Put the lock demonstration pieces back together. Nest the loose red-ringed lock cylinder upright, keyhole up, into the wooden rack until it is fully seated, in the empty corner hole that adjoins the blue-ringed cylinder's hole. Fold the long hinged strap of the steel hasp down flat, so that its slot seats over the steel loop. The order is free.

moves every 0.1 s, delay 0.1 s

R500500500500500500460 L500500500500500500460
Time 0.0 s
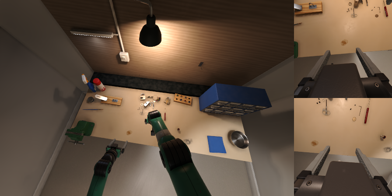C565 R508695288500600501599500485080e521591246 L450694258507588548599500485080e437623171

R500501505502499501460 L501499506501500499460
R499502513506498501460 L503497515502501499460
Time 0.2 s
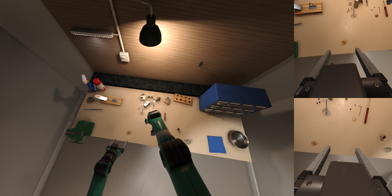C565 R508695288500600501599500485070e521591246 L450694258507588548599500485069e437623171

R500503525511495503460 L506492530505502497460
R500502535516493503460 L507488545507502497460
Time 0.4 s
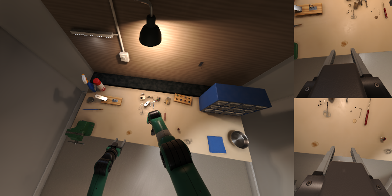C565 R508695290499600504599502487041e521591245 L451693261508587549599499484040e437623172

R501500539519492504466 L507483555509503496467
R501498532516494503500 L506480560510503496500
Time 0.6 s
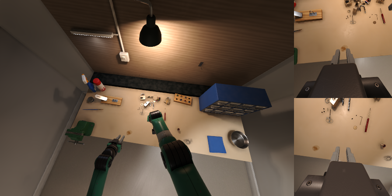C565 R508696294497599511599504490020e522593245 L452692266510585551599498483018e439625176

L504481549508503497500
L502488530505501498500
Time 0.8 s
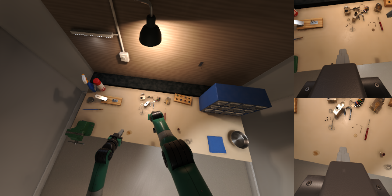C565 R509695301494597522600507495000e523593245 L453688278514581557598497481000e440626182

hold
R500500500
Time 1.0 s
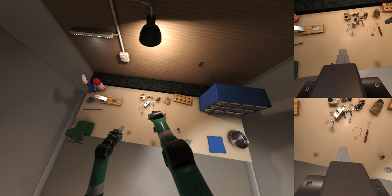C565 R509695302494597524600507496000e523592245 L454686283515580559598496480000e441627187

hold
hold
L500500500
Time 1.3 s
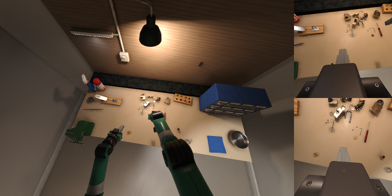C565 R509695302494597524600507496000e523592245 L454686283515579559598496480000e441627187

R500500501
R500500503501499500500
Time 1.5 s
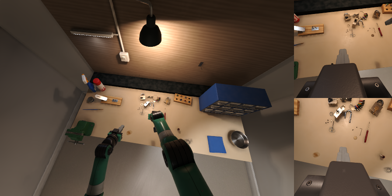C565 R509695302494597524600507496000e523592245 L454686283515579559598496481000e441627187

R500500507503499500500
R500500511505498500500
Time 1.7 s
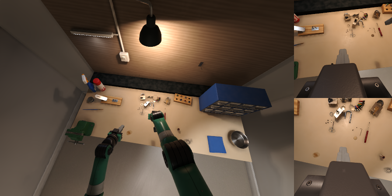C565 R509695303494597524600507497000e524593245 L454686283515579559598496481000e441627187

R501499514507498500500
R501498517509497501500e506521486
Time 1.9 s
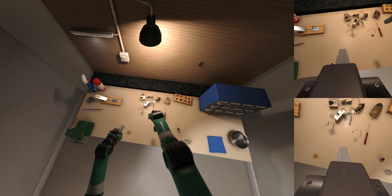C565 R509695305493596527600507498000e524595244 L454686283515579559598496481000e441627187

R502496519510496501500e508525482
R503493518511496501500e509530476
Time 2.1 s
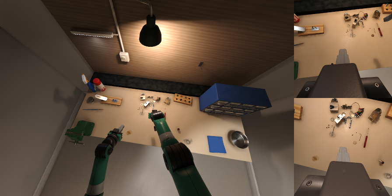C565 R509695308493594532600508500000e525597242 L454686284515579559598496481000e441627187

R504489517512495500500
R505485515513496500500
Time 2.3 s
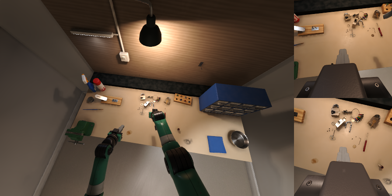C565 R509693311491592537600508503000e526602239 L454686283515579559598496481000e441627187

R506482512514495500500
R507478509515496500500
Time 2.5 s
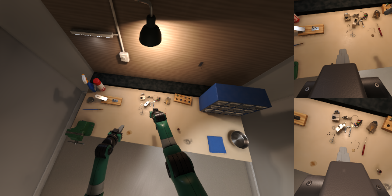C565 R510691313490589544600508506000e528607234 L454686283515579559598496481000e441627187

R508475505515496499500
R509472502514496499500
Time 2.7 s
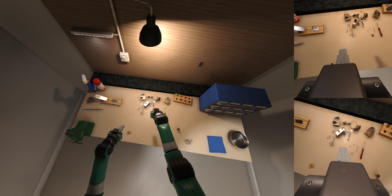C565 R511687315489585551599507509000e530612229 L454686283515579559598496480000e441627187

R509470498513496498500
R509470496512496498500
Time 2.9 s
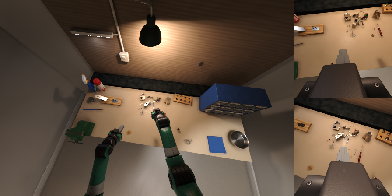C565 R513683315489581557599505512000e531616223 L454686283515579559598496480000e441627187

R508471494512497498500
R508473493510498499500
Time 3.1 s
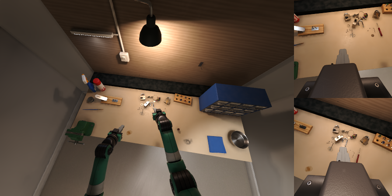C565 R514679314488578561599504514000e533619218 L454686283515579559598496480000e441627187

R507477493508498499500
R505482494506499499500
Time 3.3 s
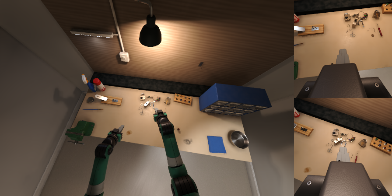C565 R516673313488574566599502516000e534622213 L454686283515580559598496480000e441627187

R503488496505499499500
R502493498
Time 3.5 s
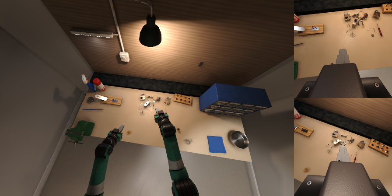C565 R516670312488572569599500517000e535623210 L454686283515579559598496480000e441627187

R501497499
hold
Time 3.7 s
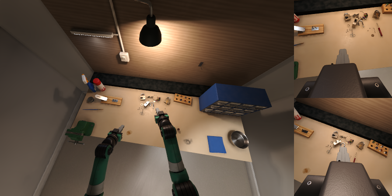C565 R517669311488570570599500517000e535624208 L454686283515579559598496480000e441627187

hold
L500499501
L500496509502501499500
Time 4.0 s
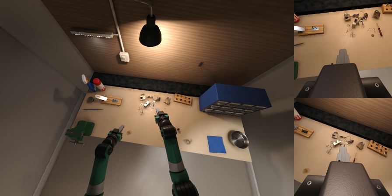C565 R517669311488570570599500517000e535624208 L454686283515579559598496481000e441627187

L500491519504501499500
L500484533506502498500
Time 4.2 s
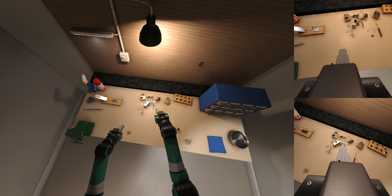C565 R517669311488570570599500517000e535624208 L454685285516579560598496480000e441627188

L499477544508502498500
L497472551509503498500
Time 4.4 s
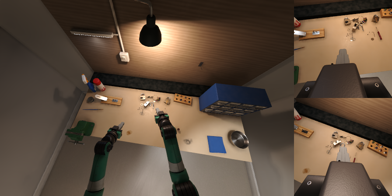C565 R517669311488570570599500517000e535624208 L454683290517577562598496479000e441628190

L495468553510503498500
L493466553511503499500
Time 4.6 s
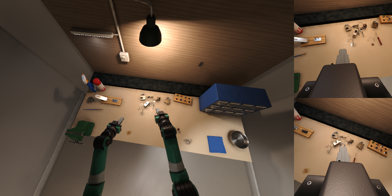C565 R517669311488570570599500517000e535624208 L453678299519573566597495477000e441628196

L491464552512503499500
L489462551512502499500
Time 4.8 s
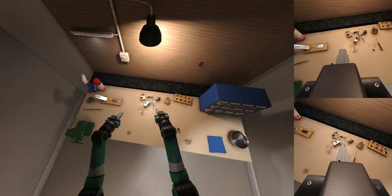C565 R517669311488570570599500517000e535624208 L452672308521569570597496475000e441628202

L487461548511502500500
L488464541510502500500
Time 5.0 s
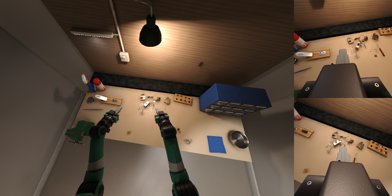C565 R517669311488570570599500517000e535624208 L450666316522564574596497473000e441627208

L490471532508501500500
L494482519505501500500
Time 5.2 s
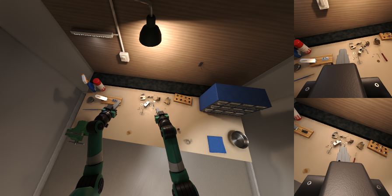C565 R517669311488570570599500517000e535624208 L448660323523559577596499472000e440626214

hold
hold
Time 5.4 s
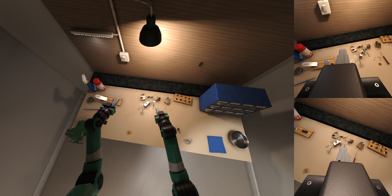C565 R517669311488570570599500517000e535624208 L447657326523557579596500472000e439626217

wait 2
B500502500
B502509500
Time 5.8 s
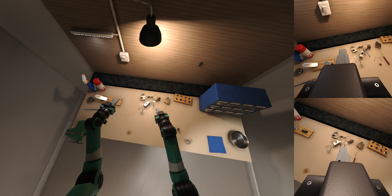C565 R517669311488570570599500517000e535624208 L447657327523557579596500472000e439626218

R499500500 L499500500 B504519500
B506530500
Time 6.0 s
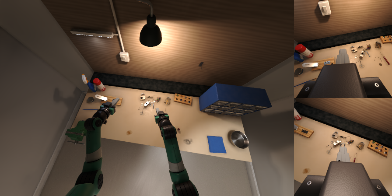C565 R517669311488570570599500517000e535624208 L447657326523557579596500472000e439625218

B507539500
B508548500
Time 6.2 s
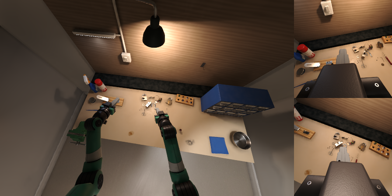C565 R517669311488570570599500517000e533624209 L447657327523557579596500472000e437626218

B510555500
B511561500
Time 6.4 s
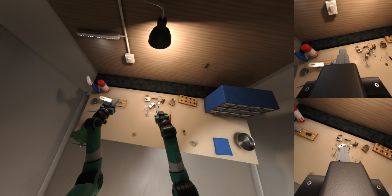C565 R517669311488570570599500517000e535624208 L447657326523557579596500472000e439626218

B512565500
B513569500
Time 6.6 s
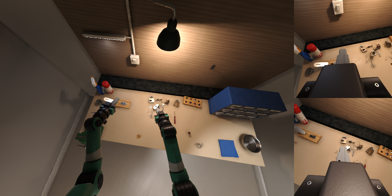C565 R517669311488570570599500517000e535624208 L447657327523557579596500472000e439626218

B514571500
B513571500
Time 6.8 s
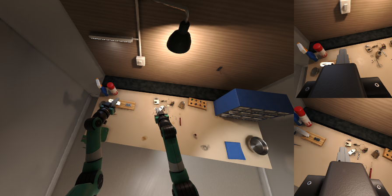C565 R517669311488570570599500517000e535624208 L447657326523557579596500472000e439626218

B513569500
B512565500
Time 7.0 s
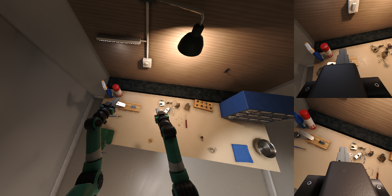C565 R517669311488570570599500517000e535624208 L447657327523557579596500472000e439626217

B511561500
B510555500
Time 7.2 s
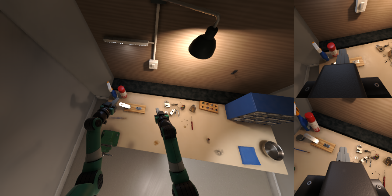C565 R517669311488570570599500517000e535624208 L447657327523557579596500472000e439626218

B509548500
B508539500
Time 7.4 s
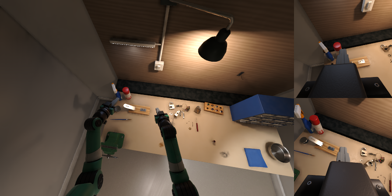C565 R516669311488570570599500517000e535624208 L447657327523557579596500472000e439626218

B506530500
B504520500
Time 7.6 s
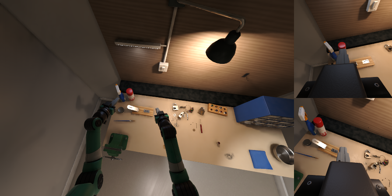C565 R516669311488570570599500517000e535624208 L447657327523557579596500472000e439626218

B501510500
hold
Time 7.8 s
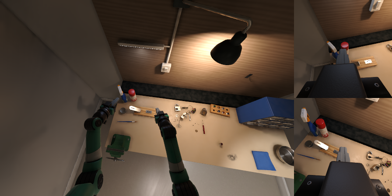C565 R517669311488570570599500517000e534624208 L447657327523557579596500472000e438626218

hold
hold
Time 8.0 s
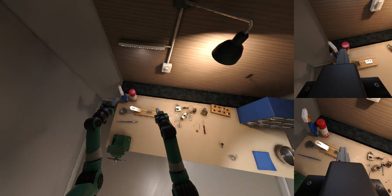C565 R517669311488570570599500517000e535624208 L447657327524557579596500471000e439626218

hold
hold
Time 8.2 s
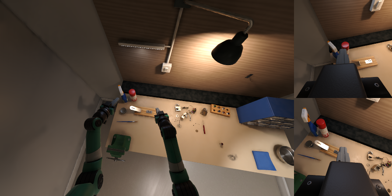C565 R517669311488570570599500517000e535624208 L447657327523557579596500472000e439626218

R500502500 L500502500
R500505500e500505500 L500505500e500505500
R500511500e500511500 L500511500e500511500
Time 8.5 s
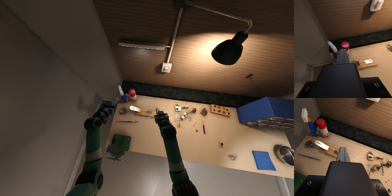C565 R517669311488570570599500517000e535624208 L447657327523557579596500472000e439626218

R500516500e500518500 L500516500e500518500
R500522500e500523500 L500522500e500523500
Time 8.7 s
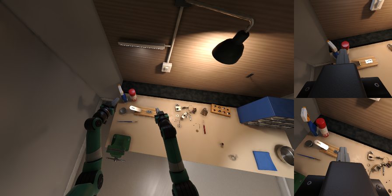C565 R517670311488570570599500517000e535623208 L447657327523557579596500472000e439625218

R500527500e500526500 L500527500e500526500
R500532500e500527500 L500532500e500527500
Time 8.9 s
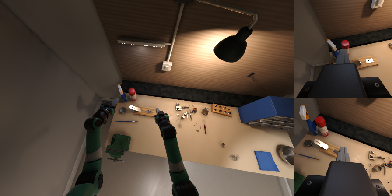C565 R517669311488570570599500517000e535624208 L447657327523557579596500472000e439626218

R500532500e500527500 L500532500e500527500
R500530500e500527500 L500530500e500527500
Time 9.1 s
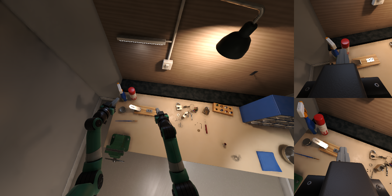C565 R517670311488570570599500517000e535623208 L447658327523557579596500472000e439624218

R500528500e500527500 L500528500e500527500
R500527500e500527500 L500527500e500527500
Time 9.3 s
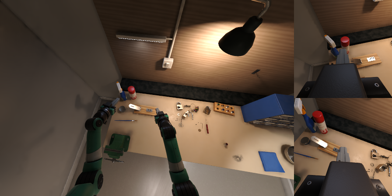C565 R517671311488570570599500517000e535623208 L447658327523557579596500472000e439624217

R500528500e500527500 L500528500e500527500
R500527500e500527500 L500527500e500527500
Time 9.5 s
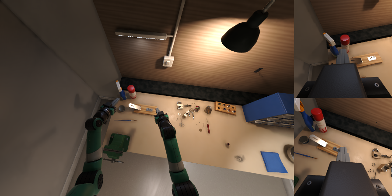C565 R517671311488570570599500517000e535623208 L447659327523557579596500472000e439624217

R500527500e500527500 L500527500e500527500
R500526500e500527500 L500526500e500527500
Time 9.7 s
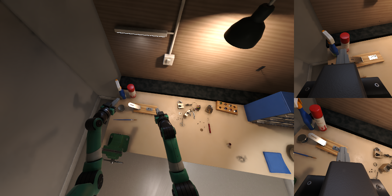C565 R517671311488570570599500517000e535623208 L447659327523557579596500472000e439624217

R500525500e500527500 L500526500e500527500
R500526500e500527500 L500527500e500527500
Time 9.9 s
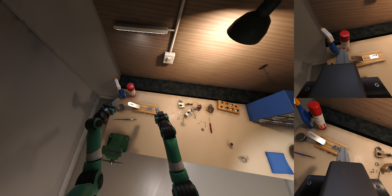C565 R517671311488570570599500517000e535623208 L447659327523557579596500472000e439624217

R500526500e500527500 L500526500e500527500
R500527500e500527500 L500527500e500527500
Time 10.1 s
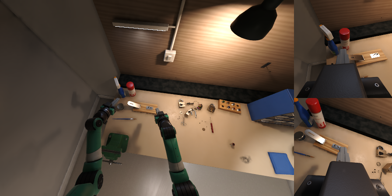C565 R517671311488570570599500517000e535623208 L447659327523557579596500472000e439624217

R500528500e500527500 L500527500e500527500
R500527500e500527500 L500526500e500527500
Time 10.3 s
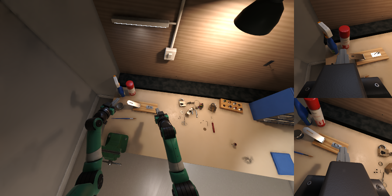C565 R517671311488570570599500517000e535624208 L447659327523557579596500472000e439626217

R500528500e500527500 L500528500e500527500
R500527500e500527500 L500527500e500527500
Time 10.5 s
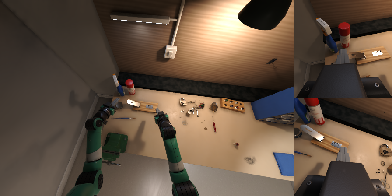C565 R517671311488570570599500517000e535623208 L447659327523557579596500472000e439624217

R500526500e500527500 L500527500e500527500
R500527500e500527500 L500527500e500527500
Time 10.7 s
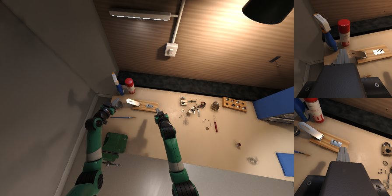C565 R517671311488570570599500517000e535623208 L447659327523557579596500472000e439624217

R500526500e500527500 L500526500e500527500
R500526500e500527500 L500526500e500527500
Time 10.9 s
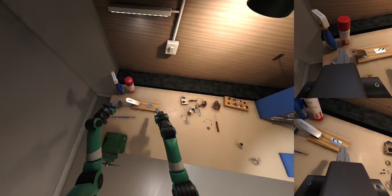C565 R517671311488570570599500517000e535623208 L447659327523557579596500472000e439624217

R500525500e500527500 L500525500e500527500
R500524500e500527500 L500524500e500527500
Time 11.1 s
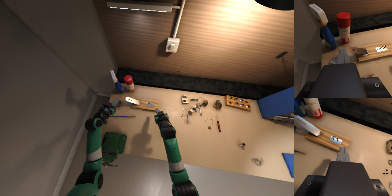C565 R517671311488570570599500517000e535623208 L447658327523557579596500472000e439624217

R500520500e500526500 L500520500e500526500
R500514500e500519500 L500514500e500519500
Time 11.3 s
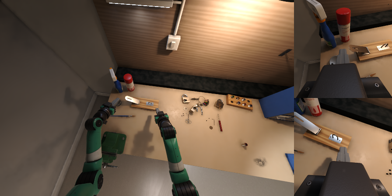C565 R517670311488570570599500517000e535623208 L447658327523557579596500472000e439624217

hold
hold
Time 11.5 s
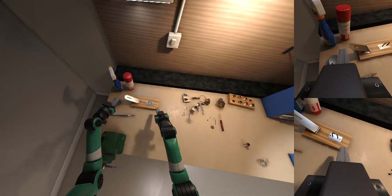C565 R517669311488570570599500517000e535623208 L447657326523557579596500472000e439625218

hold
R500507505497500500500 L501506504498500501500
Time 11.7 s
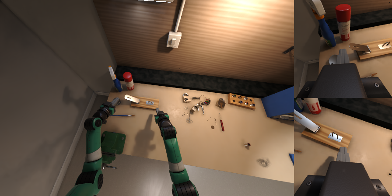C565 R517669311488570570599500517000e535624208 L447657327523557579596500472000e439626218

R501515512494500499500 L503512508495500501500
R501524521489501498500 L506519515491500502500
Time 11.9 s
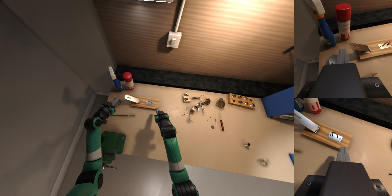C565 R517670312488571569599500517000e535623209 L447658327523558578596500472000e439625218

R501530526487501498500 L509526520488500503500
R501529523488501498500 L510530522486500504500
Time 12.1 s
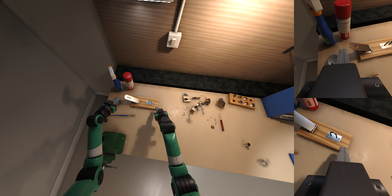C565 R517674316489576565599500517000e534621214 L448661330523562575596500472000e439624221

R501525516491500498500 L510530522486500505500
R501516507 L508525518488500504500
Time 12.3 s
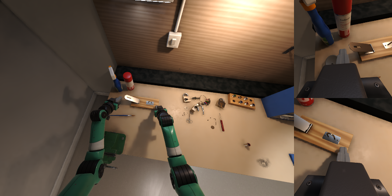C565 R517678319490579560599500516000e533616223 L450665332522567571596499472000e439622228

L507517513491500503500
L509501507498500501500
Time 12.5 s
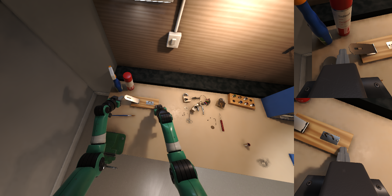C565 R517681321491581558599500516000e532613228 L452670337519573565596500472000e440619235

R500505498499500500500 L514486502505500499500
L522471499510500497500
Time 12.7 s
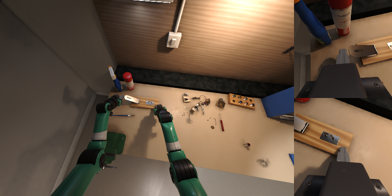C565 R517681321491581557599500516000e532613228 L453670338519574564596500472000e441617238

L528464498512500496500
L536463497511501496500
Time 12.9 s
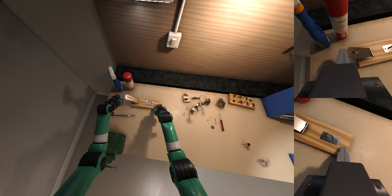C565 R517681321491581557599500516000e532612229 L455667338520571567596500472000e442618235

L542467495510501497500
L546475493507501498500
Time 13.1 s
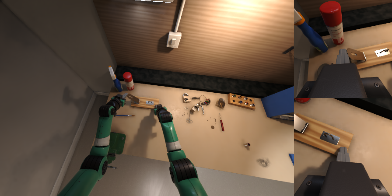C565 R517681322491581557599500516000e532612229 L462659337522565573596500472000e443620232

L549484490
L550494488
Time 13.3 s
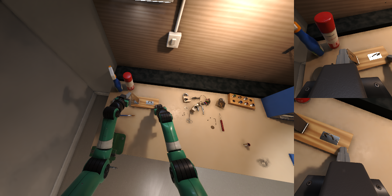C565 R517681322491581557599500516000e532612229 L470655336522562575596500471000e446621230

L550503487499500500500
L547515489495500501500
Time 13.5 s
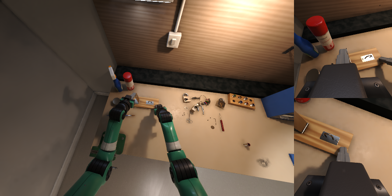C565 R517681322491581557599500516000e532612229 L478654334523561576596500471000e448621229

L543526492491500502500
L535538495486500504500
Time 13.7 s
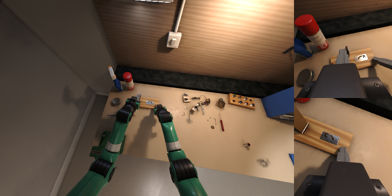C565 R517681322491581557599500516000e532612229 L486657332522563574596500472000e451621229

L526545496483500505500
L516548498482500505500
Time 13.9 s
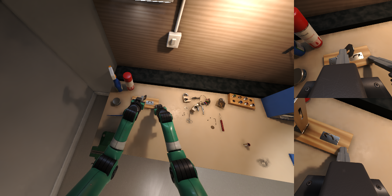C565 R517681322491581557599500516000e532612229 L492663331520570569596500472000e455619232

L508547498483500505500
L502539498488500503500
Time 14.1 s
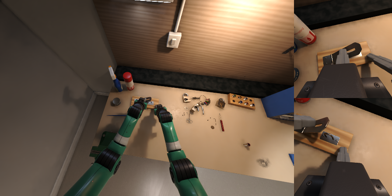C565 R517681322491581557599500516000e532613229 L495669331519575563596500472000e459615237

L500528498
L499516498
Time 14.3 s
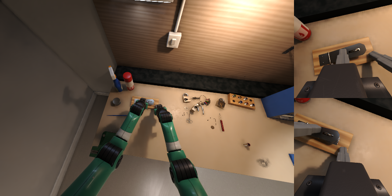C565 R517681322491581557599500516000e532613228 L495677331517581556596500472000e461611242

L499508499
hold
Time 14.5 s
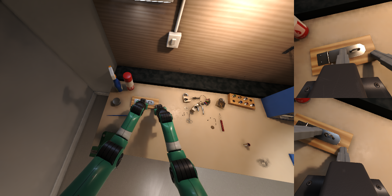C565 R517681322491581557599500516000e532613229 L495679331517581556596500472000e462609244

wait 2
R501496495501500500500 L499497498501500500500
R503487493503501501500 L498489496503500500500
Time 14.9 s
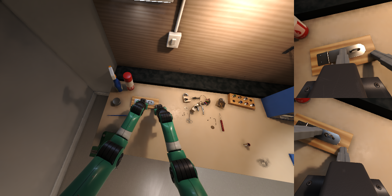C565 R517681322491581557599500516000e532612229 L495680331517581556596500472000e462609244

R513478489507503501500 L495478492507501498500
R525472486511506501527 L491469486511501497527
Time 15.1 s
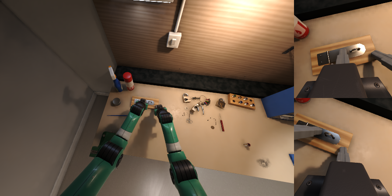C565 R517680321491581558599500516000e533614226 L495679331517581556596500472000e461610243

R541473481514509500500 L485467479515501495500
R554476476516512499540 L479467471518501495540
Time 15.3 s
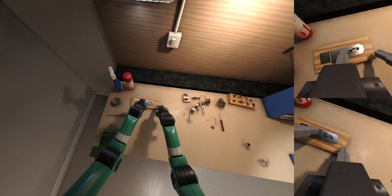C565 R520675319492578563599500514000e534618221 L494674329518578560596500471002e459615237

R562478474517515499540 L474467465518501494538
R566480473517516499540 L471466462516502495540
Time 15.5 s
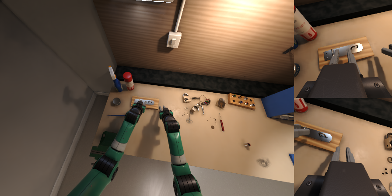C565 R528671315496572569600499508025e537622212 L491668325521571567596500470030e454621228

R566480472515516498540 L472469463512502496535
R567480471512516498526 L475473467509502498500
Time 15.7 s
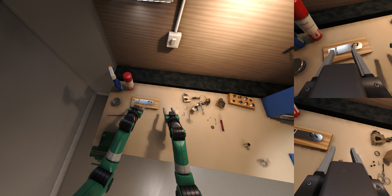C565 R539668311502565576600498499053e539625203 L487663319524564573595499470059e449625217

R567481471509517498500 L480479474
R567481471507517499500 L486485481504501499500
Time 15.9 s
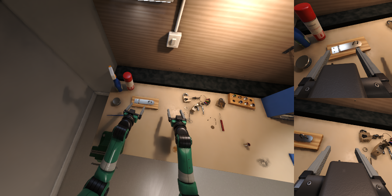C565 R550665306510559580599498490079e541627196 L482658313526559576595500468080e445627209

R567483470504517500500 L492491490
R566483470502516500500 L497496495501500500500
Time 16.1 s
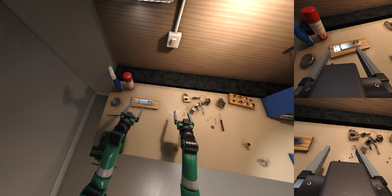C565 R561662302517556581598498480079e541628191 L479655309526557577595500468080e443628204

R563484471500516501500 L499499499
R557486474499514501500
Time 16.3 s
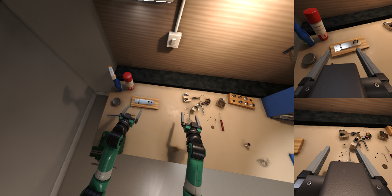C565 R572659297524555580596499472079e541628188 L478654308527557578595500467080e443628203

R545489479498512502500
R533493484498509501500
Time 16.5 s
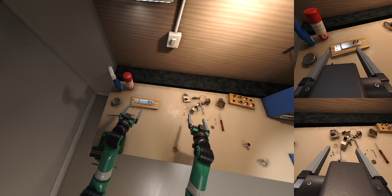C565 R581656292531555578593499464079e541628187 L478654308527557578595500468080e443628203

R519496491499505501500
R509498495
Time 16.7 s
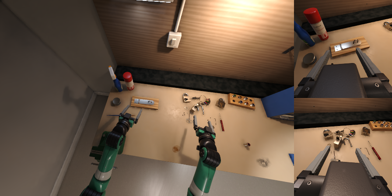C565 R588655289534556575591500459079e542628187 L478654308526557578595500468080e443628203

R503499499
hold
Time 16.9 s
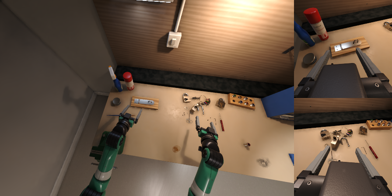C565 R590654288535557574590500457079e542628187 L478654308526557578595500468080e443628203

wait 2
B500499500
B499495503
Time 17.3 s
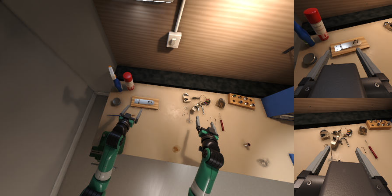C565 R590654288535557574590500457079e542628187 L478654308526557578595500468080e443628203

B497488507
B495480512
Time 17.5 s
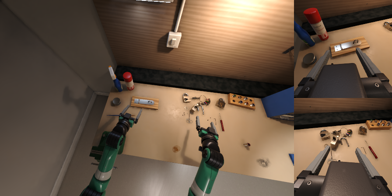C565 R590654288535557574590500457079e542628187 L478654308526557578595500468080e443628203

B493471517
B491463523
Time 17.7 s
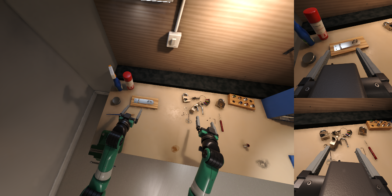C565 R590654288536557574590500457079e542628187 L478654308526557578595500468080e443628203

B489455528
B487449531
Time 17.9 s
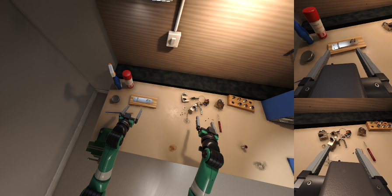C565 R590654288536557574590500457079e542628187 L478654308527557578595500468080e443628203

B486443535
B486438538
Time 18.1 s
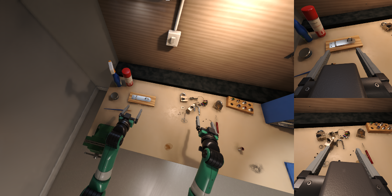C565 R590654288536557574590500457079e542628187 L478654308527557578595500468080e443628203

B485433541
B484430542
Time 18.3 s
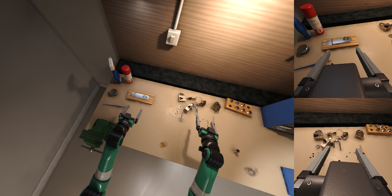C565 R590654288536557574590500457079e545628187 L478654308527557578595500468080e446628201

B484428543
B484428544
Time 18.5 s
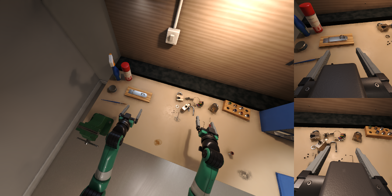C565 R590654288536557574590500457079e542628187 L478654308527557578595500468080e443628203

B484428544
B484429543
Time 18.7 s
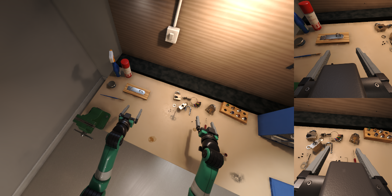C565 R590654288536557574590500457079e542628187 L478654308527557578595500468080e443628203

B485431542
B485435540
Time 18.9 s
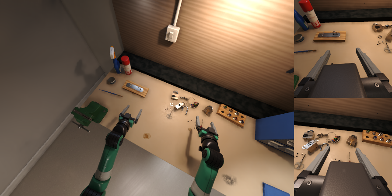C565 R590654288536557574590500457079e546628187 L478654308527557578595500468080e446628201

B486439537
B487445534
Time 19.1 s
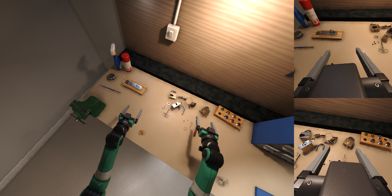C565 R590654288536557574590500457079e542628187 L478654308527557578595500468080e443628203

B489451530
B490458526
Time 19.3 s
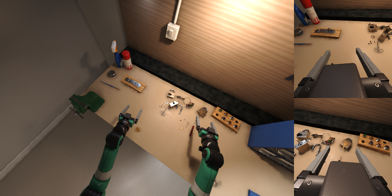C565 R590654288536557574590500457079e542628188 L478654308527557578595500468080e443628203

B491465521
B493473516
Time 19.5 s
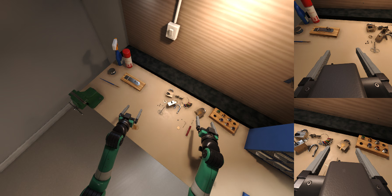C565 R590654288536557574590500457079e544628187 L478654308526557578595500468080e445628202

R499500500 B496482511
B498491506
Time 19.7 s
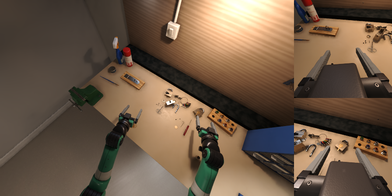C565 R590654288536557574590500457079e542628188 L479654308526557578595500468080e443628203

hold
hold
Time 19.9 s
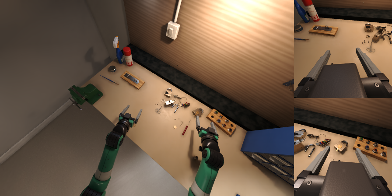C565 R590654288535557574590500457079e542628187 L479654308526557578595500468080e443628203

hold
hold
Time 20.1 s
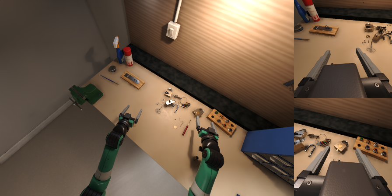C565 R590654288535557574590500457079e542628187 L478654308526557578595500468080e443628203

hold
R498501492500501500500
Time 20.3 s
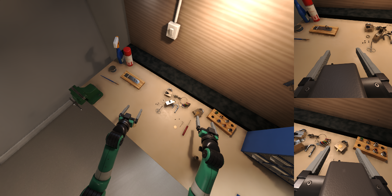C565 R590654288535557574590500457079e542628187 L478654308526557578595500468080e443628203

R496503483499502501500
R492506468498503501500
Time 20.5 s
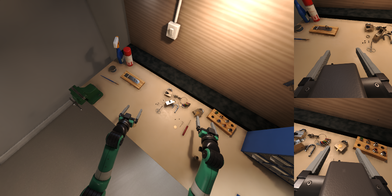C565 R590654287536557574590500457079e542628187 L478654308526557578595500468080e443628203

R489509457497504502500
R486511446496505502500
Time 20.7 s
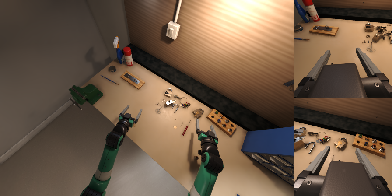C565 R589655283536557573590500455079e540628184 L478654308526557578595500468080e443628203

R485512439496506503500
R484513435495506503500
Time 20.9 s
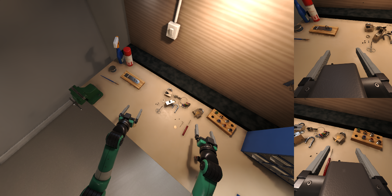C565 R586657272538560571588500452079e537628177 L478654308526557578595500468080e443628203

R483513434494507504500
R483513434493507504500
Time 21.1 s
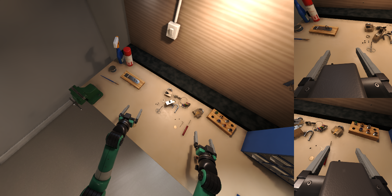C565 R583659261539562568586501449079e532626168 L478654308526557578595500468080e443628203

R484513435492507504500
R485512439492506505500
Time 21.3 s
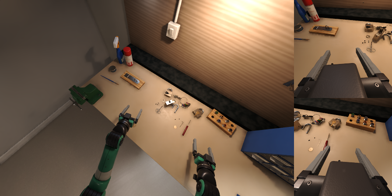C565 R581661253540565565585501447079e527623160 L478654308526557578595500468080e443628203

R486511445492505505500
R488509457494504504500
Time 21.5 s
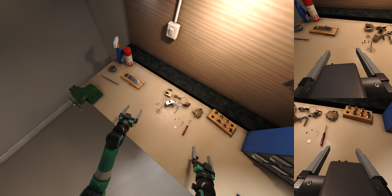C565 R578663240540570559582501443079e522620153 L478654308526557578595500468080e443628203

R491507469495503503500
R495504482
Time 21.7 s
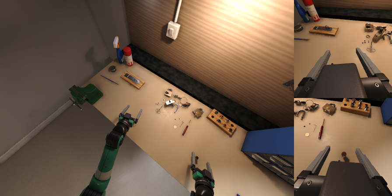C565 R576665233540573555581500441079e517616150 L478654308526557578595500468080e443628203

hold
hold
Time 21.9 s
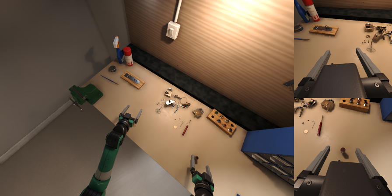C565 R575666230540574554580500440079e514615148 L478654308526557578595500468080e443628203

hold
hold
R501506501499500500489
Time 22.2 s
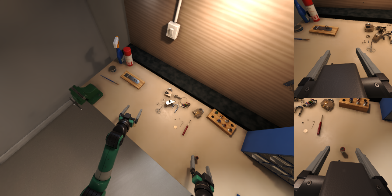C565 R575666230540574554580500440079e513614148 L478654308526557578595500468080e443628203

R502513502498500501468
R504522504498500502500
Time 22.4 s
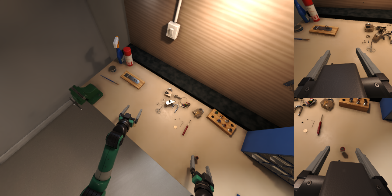C565 R575667230540575553580500440079e514615148 L478654308526557578595500468080e443628203

R505527505497500502460
R506527506
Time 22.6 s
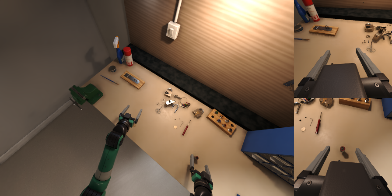C565 R575669230539576552580500440079e514616150 L478654308526557578595500468080e443628203

R506524507498500501463
R505519507
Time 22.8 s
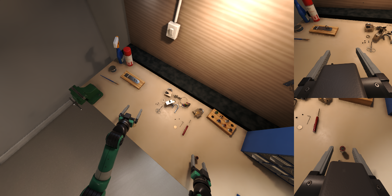C565 R577675232538577551580500440051e516617152 L478654308526557578595500468080e443628203

R504514506
R503509504
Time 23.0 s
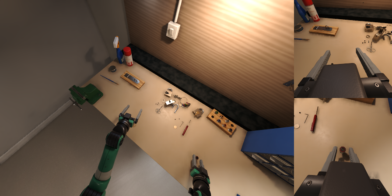C565 R578678233538577551580500440036e517618154 L478654308526557578595500468080e443628203

hold
hold
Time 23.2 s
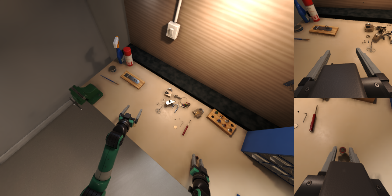C565 R578679233538577551580500440036e518619155 L478654308526557578595500468080e443628203

hold
R500500499499500500481
hold
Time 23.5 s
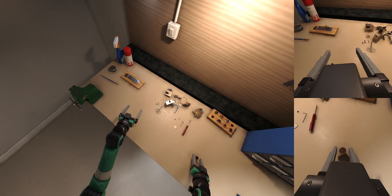C565 R578680234538577551580500440036e518619155 L478654308526557578595500468080e443628203

hold
hold
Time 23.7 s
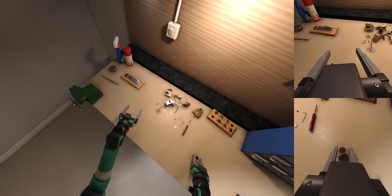C565 R578680233538578550580499440025e518619155 L478654308526557578595500468080e443628203

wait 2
R499500500500500500494
hold
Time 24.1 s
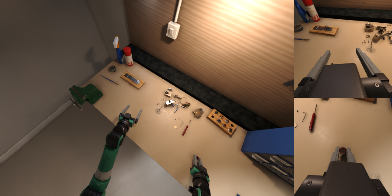C565 R578680233538578550580499440021e518619155 L478654308526557578595500468080e443628203

hold
R500500500
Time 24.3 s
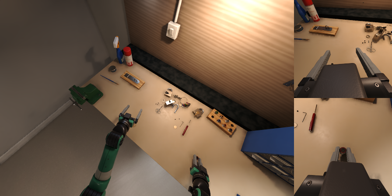C565 R578680233538578550580499440021e519619155 L478654308526557578595500468080e443628203

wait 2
R501492501501500500500
R502484503502500499500
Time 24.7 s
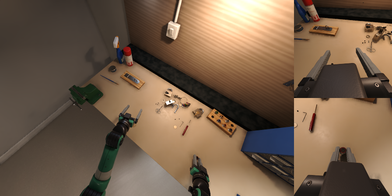C565 R578680233538578550580499440021e518619155 L478654308526557578595500468080e443628203

R508472511506500497500
R515466521509500494500
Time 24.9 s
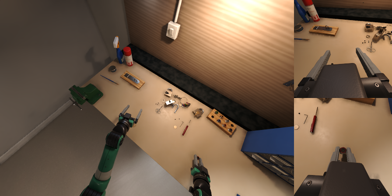C565 R578677234538577551580500440021e518619155 L478654308526557578595500468080e443628203

R524464534512500492500
R530467544512500492500
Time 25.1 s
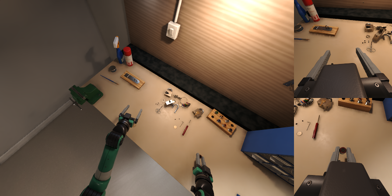C565 R581671237541573555580500440021e518619155 L478654308526557578595500468080e443628203

R534477551509500494500
R536487553506500496500
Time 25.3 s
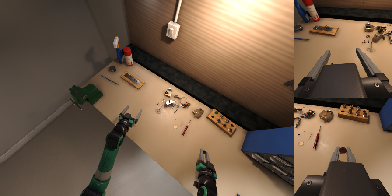C565 R586666245544567560580501440021e521621158 L478654308526557578595500468080e443628203

R536494554
R537497554502499499500
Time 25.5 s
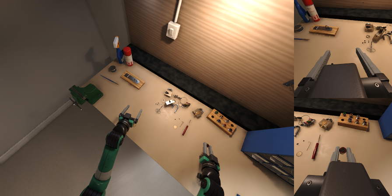C565 R592664254546564562580501440021e526625165 L478654308526557578595500468080e443628203

R536499555
R537500554499499500500
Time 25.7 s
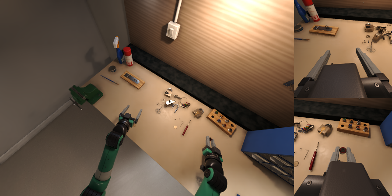C565 R597663261546563562580501440021e532627173 L478654308526557578595500468080e443628203

R536500554
R536500554497499501500
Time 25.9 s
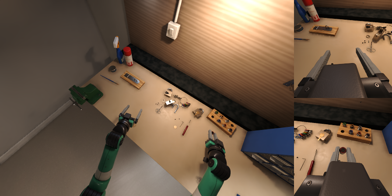C565 R605664272545563563581501441021e539628182 L478654308526557578595500468080e443628203

R535501553497499502500
R534502551496499503500
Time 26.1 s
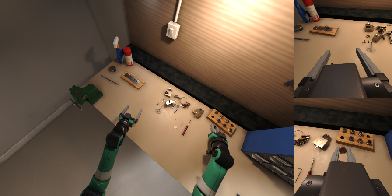C565 R611664281545564562581500441021e546627191 L478654308526557578595500468080e443628203

R530506545493500504500
R525511537491500505500
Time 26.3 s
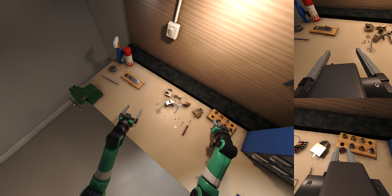C565 R616664289543567561581501442021e552625200 L478654308526557578595500468080e443628203

R518512526490500505500
R511511517492500504500
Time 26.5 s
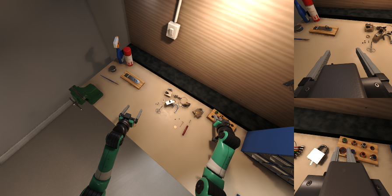C565 R621666296541571557581500442021e558621209 L478654308526557578595500468080e443628203

R506507508
R502504503497500501500
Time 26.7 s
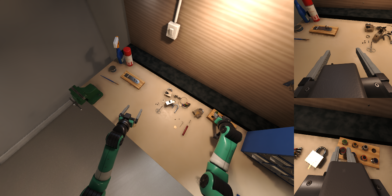C565 R622668298540574554581499442021e562618215 L478654308526557578595500468080e443628203

hold
hold
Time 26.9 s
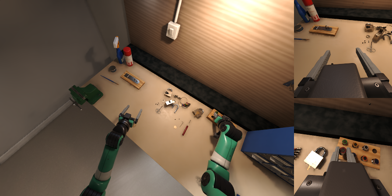C565 R623668299539575553581498442021e563616216 L478654308526557578595500468080e443628203

hold
R500505501502500498500
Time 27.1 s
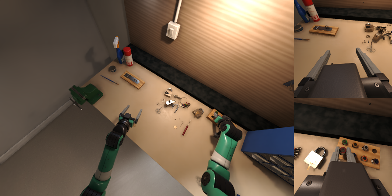C565 R623668299539576552581498442021e564616217 L478654308526557578595500468080e443628203

R501509501503500496500
R501514501504500495500
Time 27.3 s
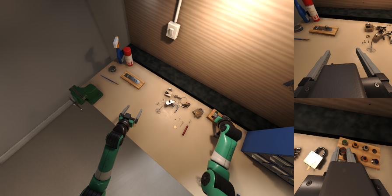C565 R623669299540575553581498442021e563616217 L478654308526557578595500468080e443628203

R501515502505499494500
R500513501
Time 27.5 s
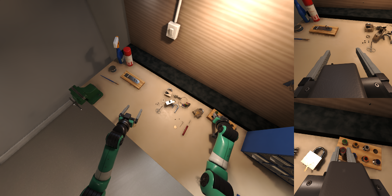C565 R623671299542572555581497442021e563617216 L478654308526557578595500468080e443628203

R499509501
R499506500501500499500
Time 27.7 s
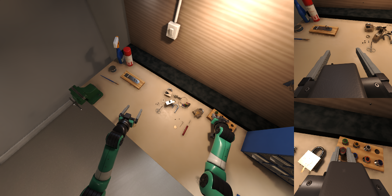C565 R623673299544570557582496442021e562617215 L478654308526557578595500468080e443628203

R500504500
R500503499
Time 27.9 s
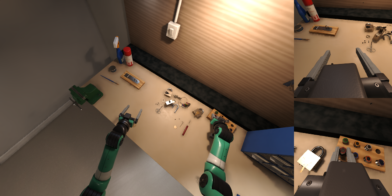C565 R623674299544569557582496442021e562617215 L478654308526557578595500468080e443628203

R499502499
R499503499
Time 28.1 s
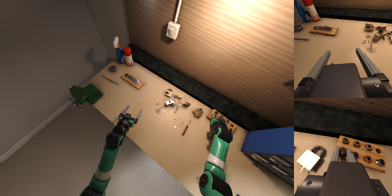C565 R623675299544569557581496442021e562617215 L478654308526557578595500468080e443628203

R499503499
R500503500
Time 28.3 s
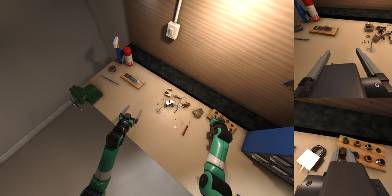C565 R623675299544569557581496442021e562618215 L478654308526557578595500468080e443628203

hold
hold
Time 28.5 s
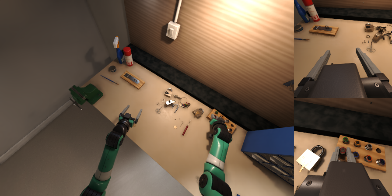C565 R623675299544569557581496442021e562618215 L478654308526557578595500468080e443628203

hold
R500500499
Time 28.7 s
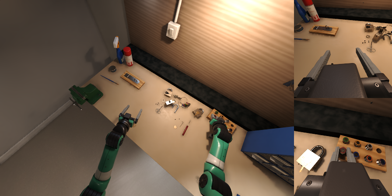C565 R623675299544569557582496442021e562618215 L478654308526557578595500468080e443628203

R500498499
R501497499
hold
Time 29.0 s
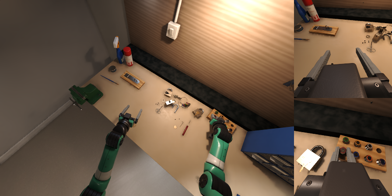C565 R622675299544569557582496442021e562618215 L478654308526557578595500468080e443628203

R501499501
hold
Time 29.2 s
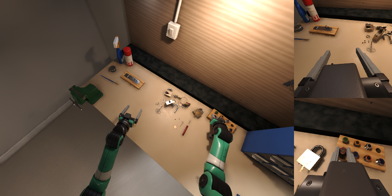C565 R623675299544569557581496442021e562618215 L478654308526557578595500468080e443628203

R499501500
R499501499
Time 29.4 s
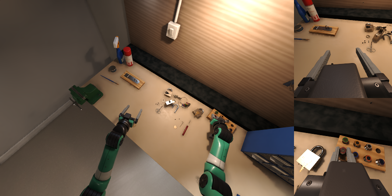C565 R623675299544569557581496442021e562618215 L478654308526557578595500468080e443628203

R499503499
R499503499
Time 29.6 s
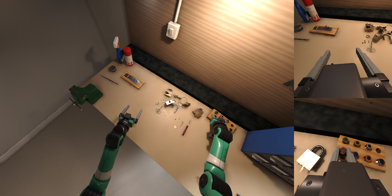C565 R623675299544569557581496442021e562618215 L478654308526557578595500468080e443628203

R500503500
hold
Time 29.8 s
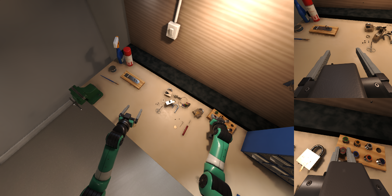C565 R622676299544569557581496442021e562618215 L478654308526557578595500468080e443628203

R500501500
hold
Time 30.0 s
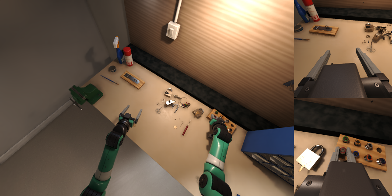C565 R622676299544569557581496442021e562618215 L478654308526557578595500468080e443628203

hold
R500501500498500501500
R500502501495500503500
R501504502492500505500
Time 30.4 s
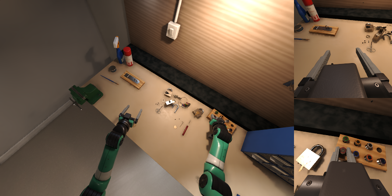C565 R622676299544570557581496442021e562618215 L478654308526557578595500468080e443628203

R502506502490501507500
R501506502491501507500
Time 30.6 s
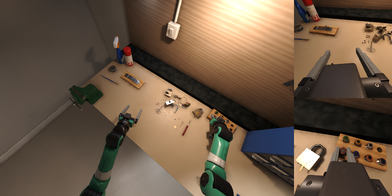C565 R623677299542573554582495442021e563616217 L478654308526557578595500468080e443628203

R501504501492501506500
hold
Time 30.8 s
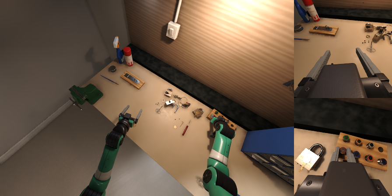C565 R623678299540576551581496442021e565613220 L478654308526557578595500468080e443628203

hold
hold
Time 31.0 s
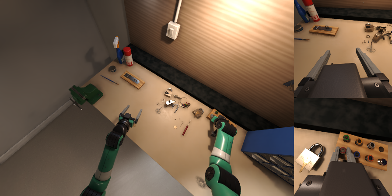C565 R623678299537580546581496442021e567611222 L478654308526557578595500468080e443628203

hold
R500501500500500500510
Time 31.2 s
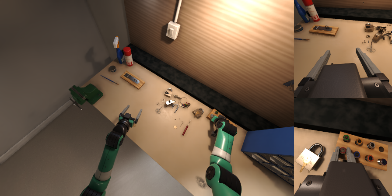C565 R623678299537581546581496442021e567611223 L478654308526557578595500468080e443628203

R500501500500500500509
hold
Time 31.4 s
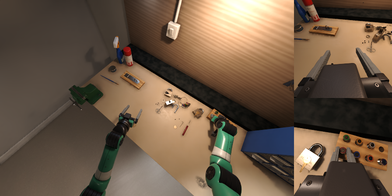C565 R623678299537581546581496442028e567611223 L478654308526557578595500468080e443628203

hold
R499496499501500499500
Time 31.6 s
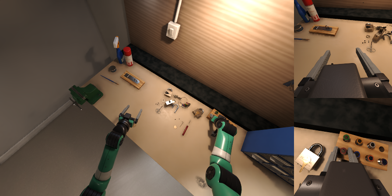C565 R623678299537581546581496442030e567611223 L478654308526557578595500468080e443628203

R497489496503500498500
R493480491506499496516
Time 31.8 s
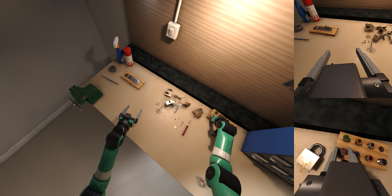C565 R623678299538580547581496442030e567611222 L478654308526557578595500468080e443628203

R489472485511499494500
R485466479514499492540
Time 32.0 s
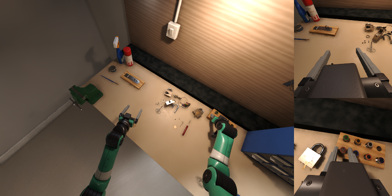C565 R622675298539579548581496442030e565614219 L478654308526557578595500468080e443628203

R482463473516500492500
R482465473514500494523
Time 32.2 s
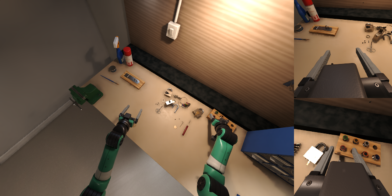C565 R619669294542571556582497442064e560619212 L478654308526557578595500468080e443628203

R485471477511500496500
R490481484507500498500
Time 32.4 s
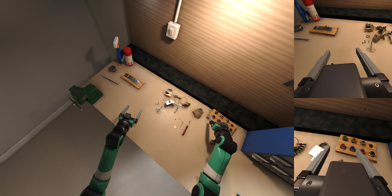C565 R617664291544567560581498442080e554624204 L478654308526557578595500468080e443628203

R495490491
hold
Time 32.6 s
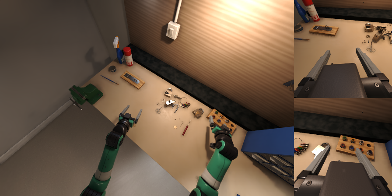C565 R614660287545563564581500442080e551625199 L478654308526557578595500468080e443628203

hold
hold
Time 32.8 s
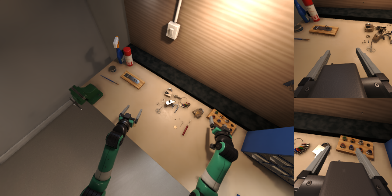C565 R614659287545562564581500442080e551626198 L478654308526557578595500468080e443628203

hold
hold
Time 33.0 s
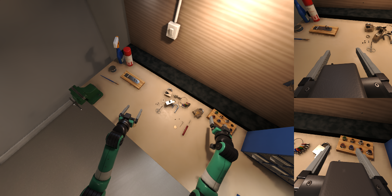C565 R614659287545562564581500442080e551626198 L478654308526557578595500468080e443628203

hold
hold
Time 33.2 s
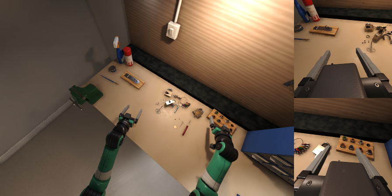C565 R614659287545562564581500442080e551626198 L478654308526557578595500468080e443628203

hold
hold
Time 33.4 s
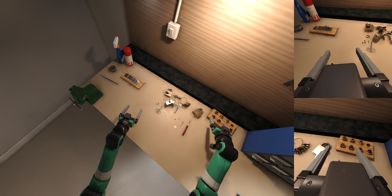C565 R614659287545562564581500442080e551626198 L478654308526557578595500468080e443628203

done
